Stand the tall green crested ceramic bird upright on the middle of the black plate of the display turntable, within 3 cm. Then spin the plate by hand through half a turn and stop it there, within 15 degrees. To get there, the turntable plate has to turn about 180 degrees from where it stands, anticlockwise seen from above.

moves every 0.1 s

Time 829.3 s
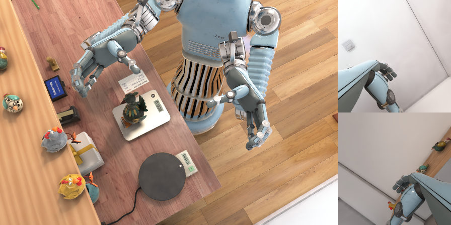C571 R465636313541483410409490460108t516523626i525655627m507655627r489656622l472656603e434704379 L538647289424486437435511575108t516477626i525345627m506345627r489344622l472344603e576723324

Lt500499500i500501500m500501500r500501500l500501501
L493506500500503498500t500492502i500512500m500512500r500512500l500507503
L482516500500508494500t500490502i500512500l500509503
L474525502500512491500t500490500i500512500m500512500r500512500l500512501
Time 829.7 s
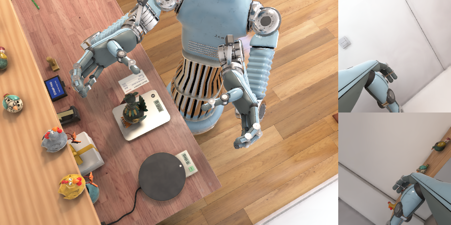C571 R465636313541483410409490460108t516523626i525655627m507655627r489656622l472656603e434704379 L532651289418491443442514580096t516469628i525356627m506356627r489355622l472353607e577726325

L470530505500514490500t500488500i500510500m500510500r500510500l500510499e516523511
R501499501 L471533508500515489500t500490500i500505500m500505500r500505500l500504499e520522512
L473534510500516489500i500499500m501500500r500504500l500502500e521522513
L474535512500516489500t500500498i500502500m500501500l500501500e522520514
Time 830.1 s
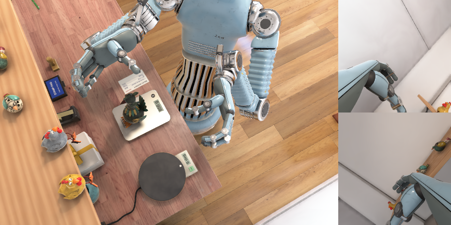C571 R465636313541483410409490460108t516523626i525655627m507655627r489656622l472656603e434704379 L519667294407505463465522591080t516459628i525362627m507362627r489363622l472361606e585736330

L476536515500515489500t500502499m500503500e524518514
L478537517500515489500t500499500i500502500m500501500e525515513
L479537518500516489500t500491501i500504501m500502500e526512512
L480537518500516489500t500498500i500502500e526509511
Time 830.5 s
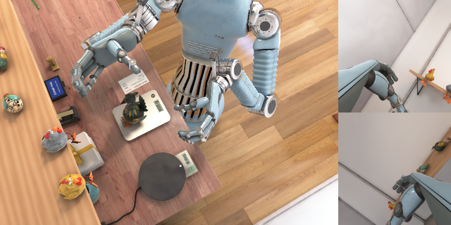C571 R465636313541483410409490460108t516523626i525655627m507655627r489656622l472656603e434704379 L509684302403521485491526596074t516456628i525366628m507364627r489364622l473362606e595743336

L481537519500515489500t500496500i500505500m500504500e526505510
L482537521500515488500t500502499i500498499m499500500
L483537521500516488500t500501500m500499500
L483537521500516489500i500497500
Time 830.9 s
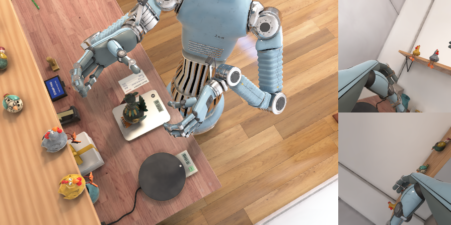C571 R465636313541483410409490460108t516523626i525655627m507655627r489656622l472656603e434704379 L502699311407536504514526595073t516456628i525366627m506366627r489364622l473362606e606744340

L482536521500515489500
L480534521501515489500e510491496
L478531519500514489500e505489491
L478525515500512491500e497489489
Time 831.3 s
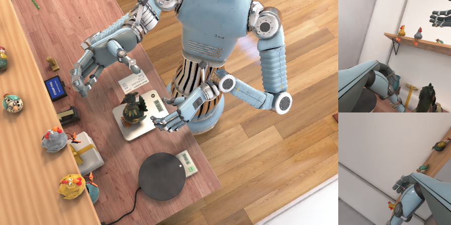C571 R465636313541483410409490460108t516523626i525655627m507655627r489656622l472656603e434704379 L493715321417550524539522589075t516457628i525365627m507365627r489364622l473362606e610742339

L479517511500510493500
L485509507500506495500
L494503503
hold
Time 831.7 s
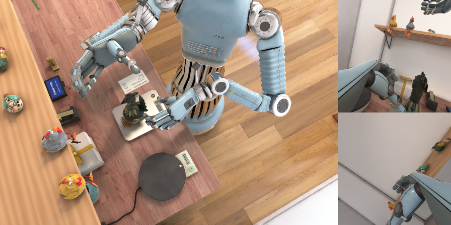C571 R465636313541483410409490460108t516523626i525655627m507655627r489656622l472656603e434704379 L487720325423556532549518585075t516457628i525365627m507365627r489364622l473362606e607740336

hold
hold
hold
L489500503t500493500i500507500m500507500r500507500l500507500
L478502506t500488500i500512500m500512500r500512500l500512500
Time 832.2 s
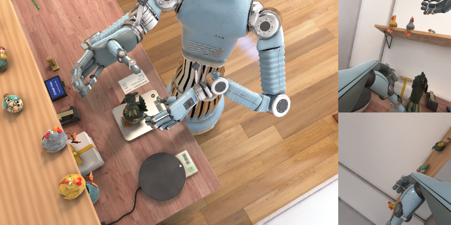C571 R466636313541483410409490460108t516523626i525655627m507655627r489656622l472656603e434704379 L485720325423556532549519585072t516456628i525367627m507367627r489366622l473364606e605740336

L473505508t500488500i500512500m500512500r500512500l500511500
L473507508t500498500i500501500m500501500r500506500l500505500
L475507508t500493500i500505500m500502500r500503500l500502500e475505502
L478508508t500498500i500502500r500501500e479504502
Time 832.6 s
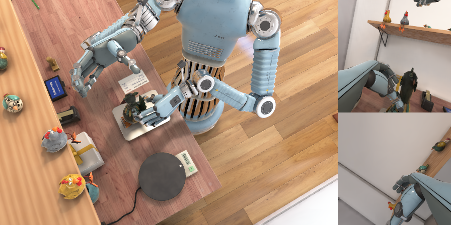C571 R465636313541483410409490461108t516523626i525655627m507655627r489656622l472656603e434704379 L474723329423556532549518585054t516446628i525376627m507375627r489377622l473374606e593743337

L482507506t500494500i500506500m500504500e483505504
L487505505t500501500i500499500m499500500e488505504
Lt500501500i500499500m500501500e494502502
L499500501
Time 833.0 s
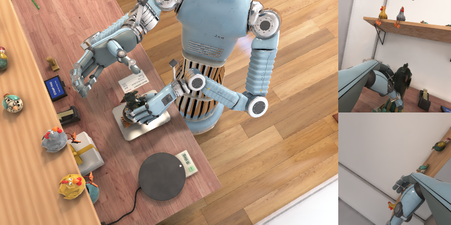C571 R465636313541483410409490460108t516523626i525655627m507655627r489656622l472656603e434704379 L468726331423556532549518585047t516442628i525379627m506378627r489378622l473375606e587745338

hold
Lt500496499m500505500r500505500l500505500
hold
Lt500496499m500505500r500505500l500505500
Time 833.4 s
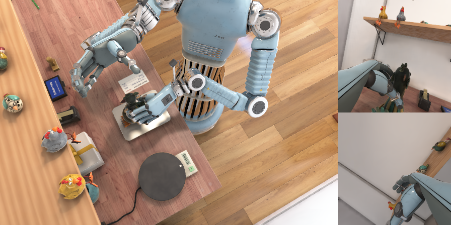C571 R465636313541483410409490460108t516523626i525655627m507655627r489656622l472656603e434704379 L468726331423556532549518585043t516440627i525378627m506382627r489381622l473379606e587745338

Lt500495499m500505500r500505500l500505500
Lt500495499m500505500r500505500l500505500
Lt500495499m500499500r500505500l500505500
Lt500495502m500498500r500505500l500505500
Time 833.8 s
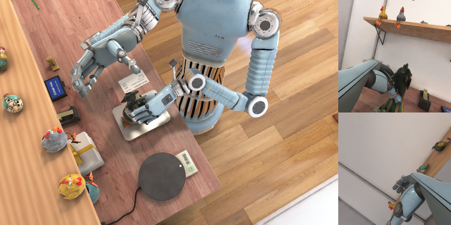C571 R465636313541483410409490460108t516523626i525655627m507655627r489656622l472656603e434704379 L468725331423556532549518585035t516433626i525378627m506386627r489387622l472385606e587745338

Lt500496502i500502500m500502500r500501500l500501500
Lt500496499i500505500m500505500r500499500l500499500
Lt500493497i500507500m500506499l500498500
Lt501490497i499507500m500506499
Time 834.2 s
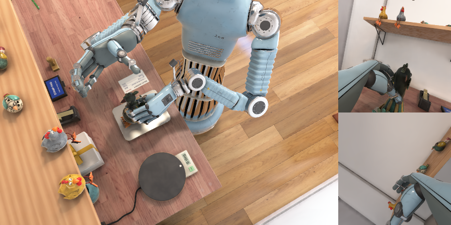C571 R465636313541483410409490460108t516523626i525655627m507655627r489656622l472656603e434704379 L468725331423556532549519585031t516431627i525381628m507385628r489388622l472386606e587745338

Lt501488497i499507499m500507499r500501500l500501500
hold
Lm500508498
Li500508499
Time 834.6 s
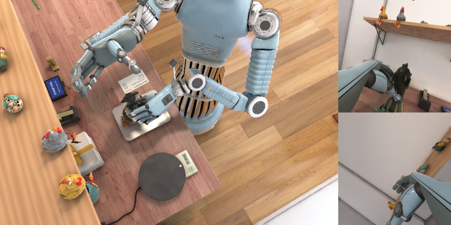C571 R465636313541483410409490460108t516523626i525655627m507655627r489656622l472656603e434704379 L468725331423556532549519585030t516429626i524381627m507385628r489389622l472386606e587745338

L500499500t501488498
L501491498m500509498
L504481493t502488497
L509474483t503486497i499509499
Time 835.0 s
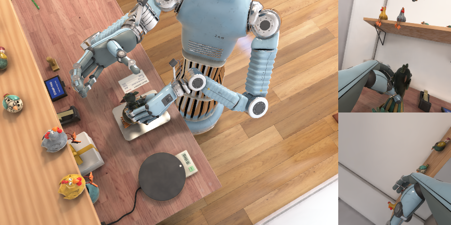C571 R465636313541483410409491460108t516523626i525655627m507655627r489656622l472656603e434704379 L468722329424556532549518585030t515430626i525381628m507385628r489389622l472386606e587743336

L515473474t503485497m499510498
L519476465499499501500
L520482460499498501500i499510499
L521489458500498500500
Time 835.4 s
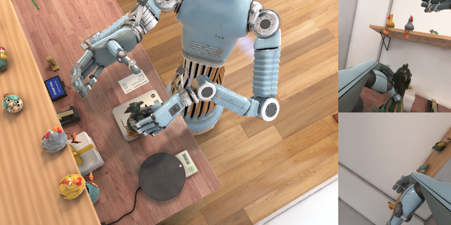C571 R465636313541483410409490460108t516523626i525655627m507655627r489656622l472656603e434704379 L474714317423556531548519586029t516429626i524381628m506385628r489389622l472386606e594734329

L522492458500498500500e526481492
L522494457500498501500e525483494
L522497457499497501500e522485496
L522499457
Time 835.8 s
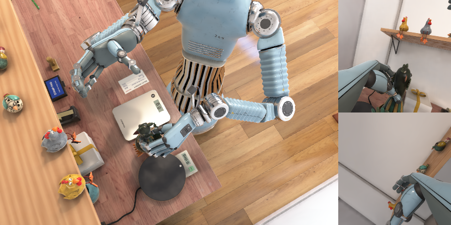C571 R465636313541483410409490460108t516523626i525655627m507655627r489656622l472656603e434704379 L484712295422556529546518587029t515429626i524381628m506385628r489389622l472386606e605726326

L521501458500498500500
L520503461500498500500
L519505465500498500500
L516506470
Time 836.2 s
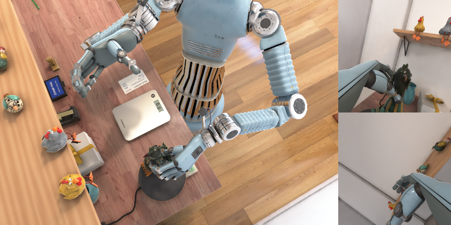C571 R465636313541483410409490460108t516523626i525655627m507655627r489656622l472656603e434704379 L492714278422556527544518588029t515429626i524381628m506385628r489389622l472386606e612720325

L513507475499498501500
L510508482
L507507488500499500500
L504503494
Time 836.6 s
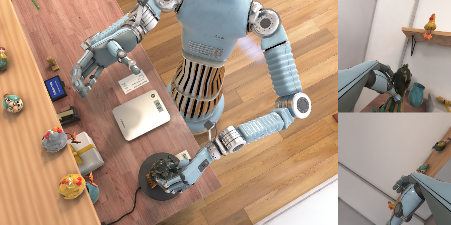C571 R465636313541483410409491460108t516523626i525655627m507655627r489656622l472656603e434704379 L496717269421556526543519588029t515429626i524381628m506385628r489389622l472386606e614718325

hold
hold
hold
hold
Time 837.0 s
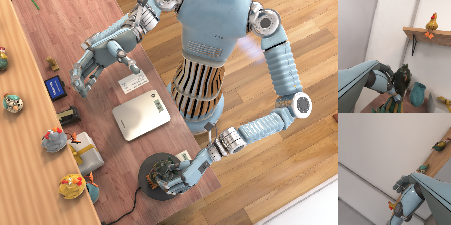C571 R465636313541483410409490460108t516523626i525655627m507655627r489656622l472656603e434704379 L497718268421556526542519589029t515429626i524381628m506385628r489389622l472386606e614718325

hold
hold
L501498502
hold
hold
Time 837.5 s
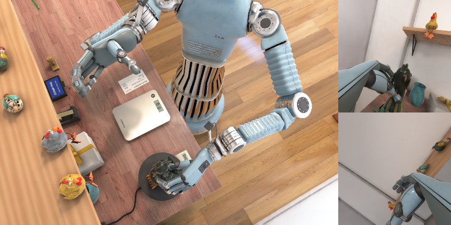C571 R465636313541483410409490460108t516523626i525655627m507655627r489656622l472656603e434704379 L497718268421556526542519589029t515429626i524381628m506385628r489389622l472386606e614718325

hold
L500499500
L501501501
L501503501
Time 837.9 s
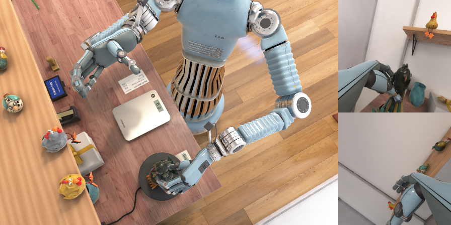C571 R465636313541483410409491460108t516523626i525655627m507655627r489656622l472656603e434704379 L497719268421556526542519589029t515429626i524381628m506385628r489389622l472386606e614718325

L501504501
L500504501
L500504501
L500498501
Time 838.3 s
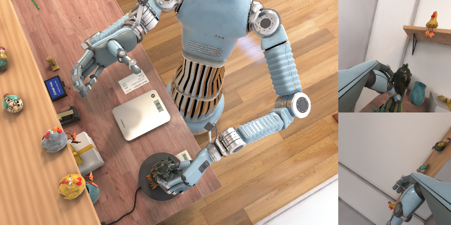C571 R465636313541483410409490460108t516523626i525655627m507655627r489656622l472656603e434704379 L497720268421556526542519589029t516429626i524381628m506385628r489389622l472386606e614720326

hold
L499498500
hold
hold
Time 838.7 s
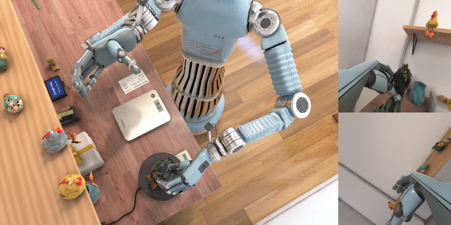C571 R465636313541483410409490460108t516523626i525655627m507655627r489656622l472656603e434704379 L497720268421556526542519589029t516429626i524381628m506385628r489389622l472386606e614719326

Lt504486497m500510497
hold
hold
L500501501t502487497i500509498m500508497
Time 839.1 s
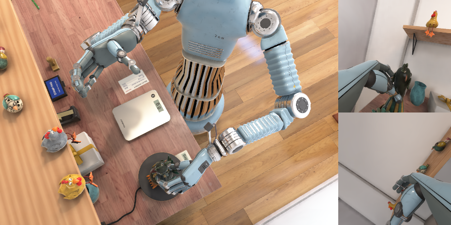C571 R465636313541483410409490460108t516523626i525655627m507655627r489656622l472656603e434704379 L497720268421556526542519589029t517430626i524382628m506386628r489389622l472386606e614719326

Lt501494499i500504500m500504499
Lt499500500i500499500m500499500
Lt500502500i500497500m500497500r500497500l500497500
Lt500504500i500495500m500495500r500495500l500495500
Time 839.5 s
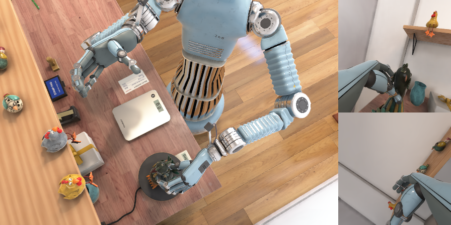C571 R465636313541483410409490460108t516523626i525655627m507655627r489656622l472656603e434704379 L497720268421556526542519589034t516432626i525379627m506384627r489388622l472385606e614720326

Lt500516501i500489500m500489500r500486500l500490499
Lt500516501i500492500m500492500l500491499
Lt500511501i500499500l500492500
L501500500t500505500m500498500r500496500l500494500
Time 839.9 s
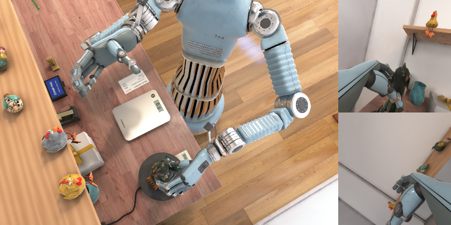C571 R465636313541483410409490460108t516523626i525655627m507655627r489656622l472656603e434704379 L497720268421556526542519589056t516447628i525372628m506375627r489375622l472374606e614720326

L509497498t500509500i500496500m500491500r500491500l501492501
L519493496i500494500
L528492494504500497500l500495500
L532495494510501493500l500496500
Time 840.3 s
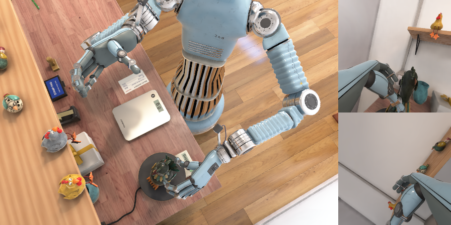C571 R465636313541483410409490460108t516523626i525655627m507655627r489656622l472656603e434704379 L504719267422557527542516589071t516454628i525367628m506367628r489367623l473366606e619715326

L532500494513501490500
L531506495514501489500
L528511497514501489500
L525517498514501489500
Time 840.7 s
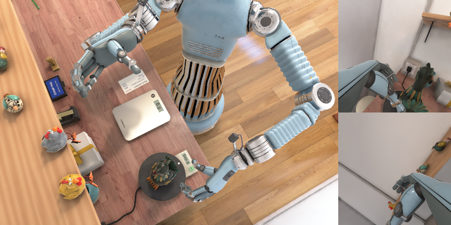C571 R465636313541483410409490460108t516523626i525655627m507655627r489656622l472656603e434704379 L518721265432561540544490589071t516455628i525367628m506367627r489366622l473363606e625704326

L521522498514501489500
L517525499514501490500
L512526500514501490500
L509525500512501490500
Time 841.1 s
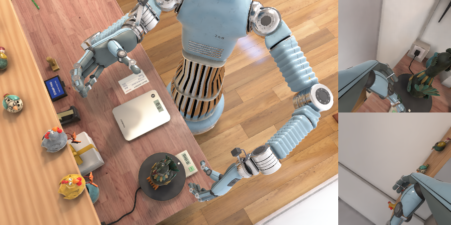C571 R465636313541483410409490460108t516523626i525655627m507655627r489656622l472656603e434704379 L526732265442560555542464583071t516455628i525367628m506367627r489366622l473363606e623702324

L505523500510501492500
L502518500508500494500
L500511500505500495500
L500504500
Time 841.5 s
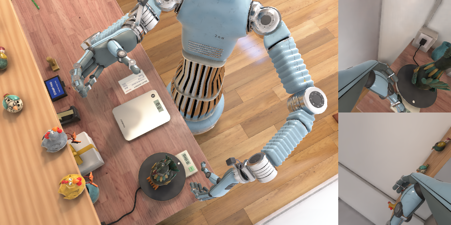C571 R465636313541483410409490460108t516523626i525655627m507655627r489656622l472656603e434704379 L528740265449558563538450577071t516455628i525367628m506367627r489366622l473363606e618703322

L500500500
hold
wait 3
L500500499
hold
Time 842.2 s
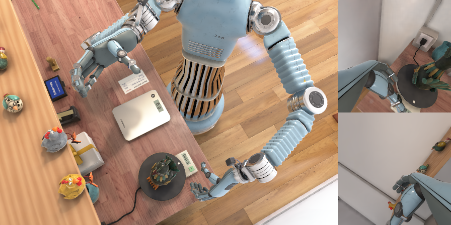C571 R465636313541483410409490460108t516523626i525655627m507655627r489656622l472656603e434704379 L528740265449559563538450578071t516455628i525367628m506367627r489366622l473363606e617703322

hold
hold
Lt501500500i500498500
Lt523488500i501487498m500492501r500497500
Lt550462487i502464493m500467501r499481500l498495498
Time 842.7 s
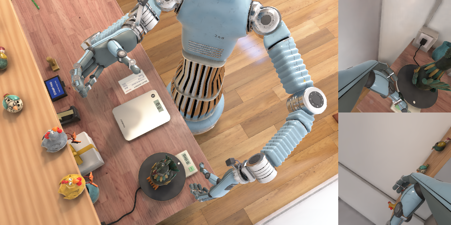C571 R465636313541483410409490460108t516523626i525655627m507655627r489656622l472656603e434704379 L528740265449559563538450578072t531448628i525358627m506361629r489364623l473363606e617703322

Lt555439464i503443473m499436484r496455491l493484494
Lt528429444i503451469m499435470r494447481l487472483
Lt497444447i502469470m499459472r494458475l486471477
Lt481467469i501488485m499480479r496477480l491483483
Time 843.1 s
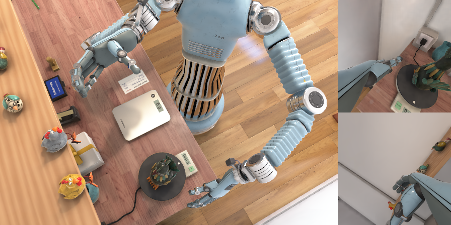C571 R465636313541483410409490460108t516523626i525655627m507655627r489656622l472656603e434704379 L528740265449559563538450578059t572369568i529299593m505289601r482304601l458331586e617703322

Lt485487489i501496493m499494493r498490488l496493491
Lt491497502i501505507m500515516r499498498l499497495
Lt493505511i502516521m500575543r502541532l501511512
Lt488511518i503524527m501634513r507611530l511566533
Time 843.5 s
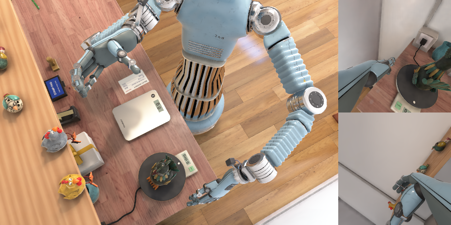C571 R465636313541483410409490460108t516523626i525655627m507655627r489656622l472656603e434704379 L528740265449559563538450578026t557365571i531308605m505337634r483325619l458336591e617703322

Lt480516518i502525525m501626453r509634474l520608503
Lt482513511r506591433l519593462
Lt487508505i500509507l513544446
Lt495504503i500507505m500502491l504508470
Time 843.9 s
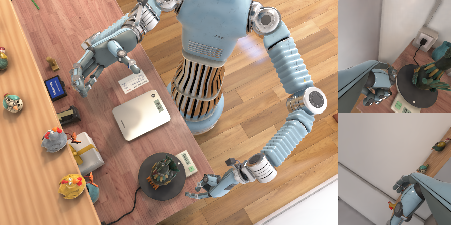C571 R465636313541483410409490460108t516523626i525655627m507655627r489656622l472656603e434704379 L528740265449559563538450578000t536380585i532330624m506438576r490441565l478442562e617703322

Lt497502501m500500492l501501493
L496500500r500500499l501500497
L485502500
L475506500
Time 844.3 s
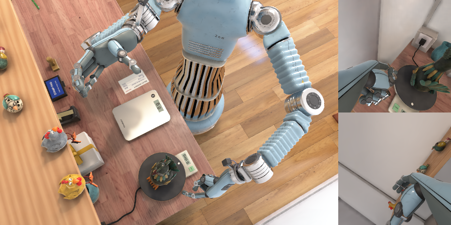C571 R465636313541483410409490460108t516523626i525655627m507655627r489656622l472656603e434704379 L524741265449559563538450578000t534381586i532334627m506438569r491442563l479442558e615703321

L473512500
L478516500e484505496
L486518500
L494518501
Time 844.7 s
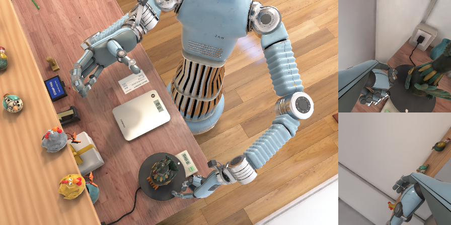C571 R465636313541483410409490460108t516523626i525655627m507655627r489656622l472656603e434704379 L516747265449559563538450578000t534381586i532334627m506438569r491442563l479442557e607705319

L498515501
L500509500
hold
L501503501
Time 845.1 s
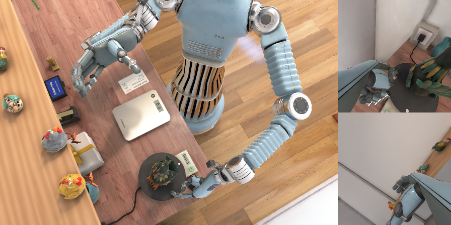C571 R465636313541483410409490460108t516523626i525655627m507655627r489656622l472656603e434704379 L515751265449559562538451578000t534381586i534334627m506438569r491442563l479442557e607708320

Li498499499
Li497499499
L502502503501499499500
L507502508501497499500
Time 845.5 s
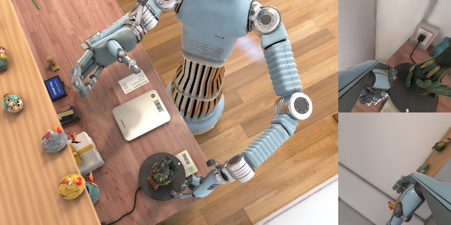C571 R465636313541483410409490460108t516523626i525655627m507655627r489656622l472656603e434704379 L515751266448559562538451579000t534381586i533333627m506438569r491442563l479442557e608708320

L512502515501494499500i497499500
L515502524501492499500i496499500
L514502531501490499500
L509502537502489499500
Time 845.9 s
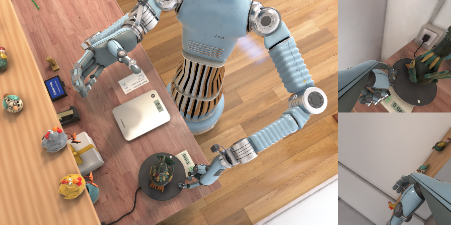C571 R465636313541483410409490460108t516523626i525655627m507655627r489656622l472656603e434704379 L520751276440560553527452584000t534381586i532332627m506438569r491442563l479442557e621707324

L503503540502489499500i497501501
L496503540502490499500
L490503539503490499500e503502502
L483503536503490500500e492506497
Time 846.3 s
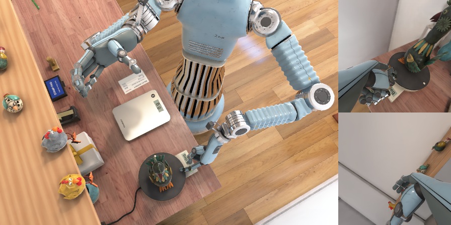C571 R465636313541483410409490460108t516523626i525655627m507655627r489656622l472656603e434704379 L518751292432559542512452587000t534381586i531333627m506438569r491442563l479442557e627707328

L478503533503490500500
L473503529503491499500i499500500
L469503524502491499500
L467503519502490499500
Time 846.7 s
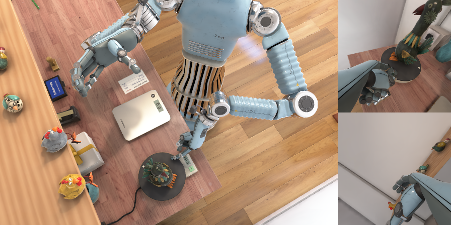C571 R465636313541483410409490461108t516523626i525655627m507655627r489656622l472656603e434704379 L506751303426559532499452588000t534381586i531334628m506438569r491442563l479442557e616713324

L466503514502490500500i499499499
L466503509502491500500i499499499e455509492
L468502504502492499500e457504493
L472502500502493499500e463503496
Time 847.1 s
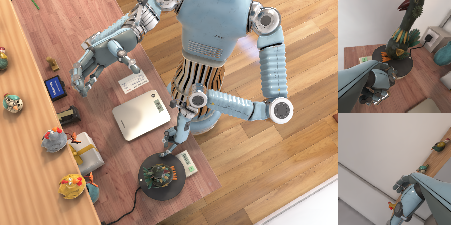C571 R465636313541483410409490461108t516523626i525655627m507655627r489656622l472656603e434704379 L491751305422559522488451586000t534381586i532333627m506438569r491442563l479442557e597718321

L478502498502494500500e471503499
L484502498502495500500e478502500
L489502499501497500500e485501500
L494502500501498500500
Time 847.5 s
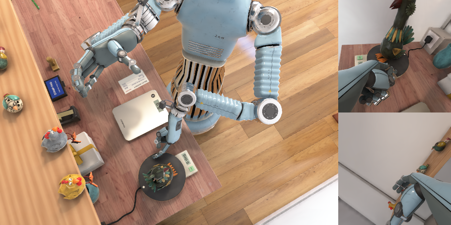C571 R465636313541483410409490460108t516523626i525655627m507655627r489656622l472656603e434704379 L485751304421559517483451586000t534381586i533332626m506438569r491442563l479442557e587719321

Li497502501
hold
Li497502502
L500502501
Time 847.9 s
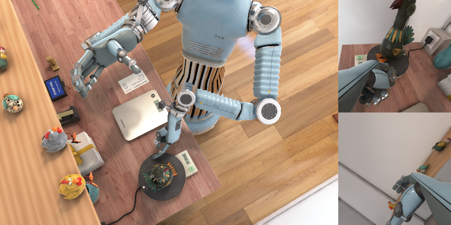C571 R465636313541483410409490460108t516523626i525655627m507655627r489656622l472656603e434704379 L484751304421559516482451586000t534381586i532332626m506438569r491442563l479442557e586719321

L500501501i497502502
L500499501i497503502
L500494502
L501486505i499502501
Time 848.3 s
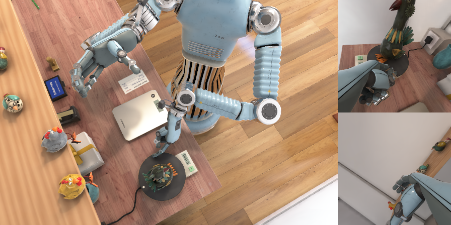C571 R465636313541483410409490460108t516523626i525655627m507655627r489656622l472656603e434704379 L484749304421559517482451585000t534381586i529335628m506438569r491442563l479442557e586718321

L503479509i501500500
L506476518i502499499
L508476526e497489496
L508479530i501499499e495490497
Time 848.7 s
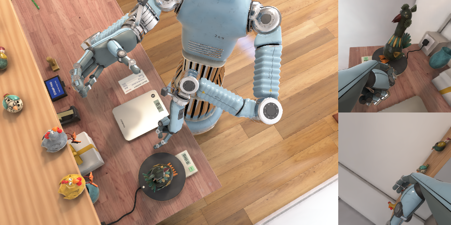C571 R465636313541483410409490460108t516523626i525655627m507655627r489656622l472656603e434704379 L487739313421559517482451585000t534381586i531334628m506438569r491442563l479442557e585714319

L508483529
L507487525
L505491519
L503495511
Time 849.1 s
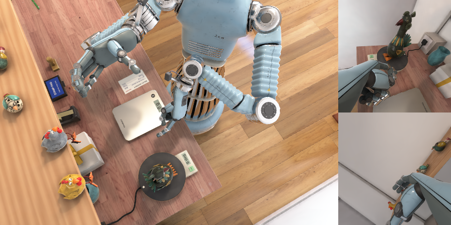C571 R465636313541483410409490460108t516523626i525655627m507655627r489656622l472656603e434704379 L490734323421559517482450585000t534381586i531333627m506438569r491442563l479442557e582713319

hold
hold
hold
L500500500
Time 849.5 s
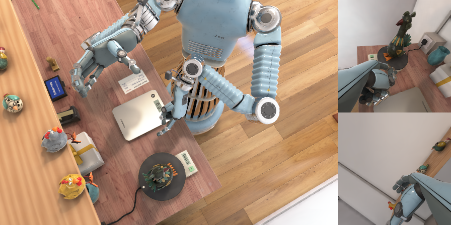C571 R465636313541483410409490460108t516523626i525655627m507655627r489656622l472656603e434704379 L490734323421559517482450585000t534381586i531333627m506438569r491442563l479442557e582713319

hold
hold
hold
hold
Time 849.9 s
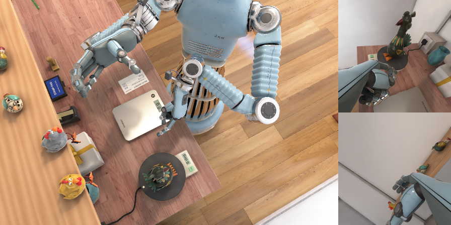C571 R465636313541483410409490460108t516523626i525655627m507655627r489656622l472656603e434704379 L490734323421559517482450585000t534381586i531333627m506438569r491442563l479442557e582713319

done
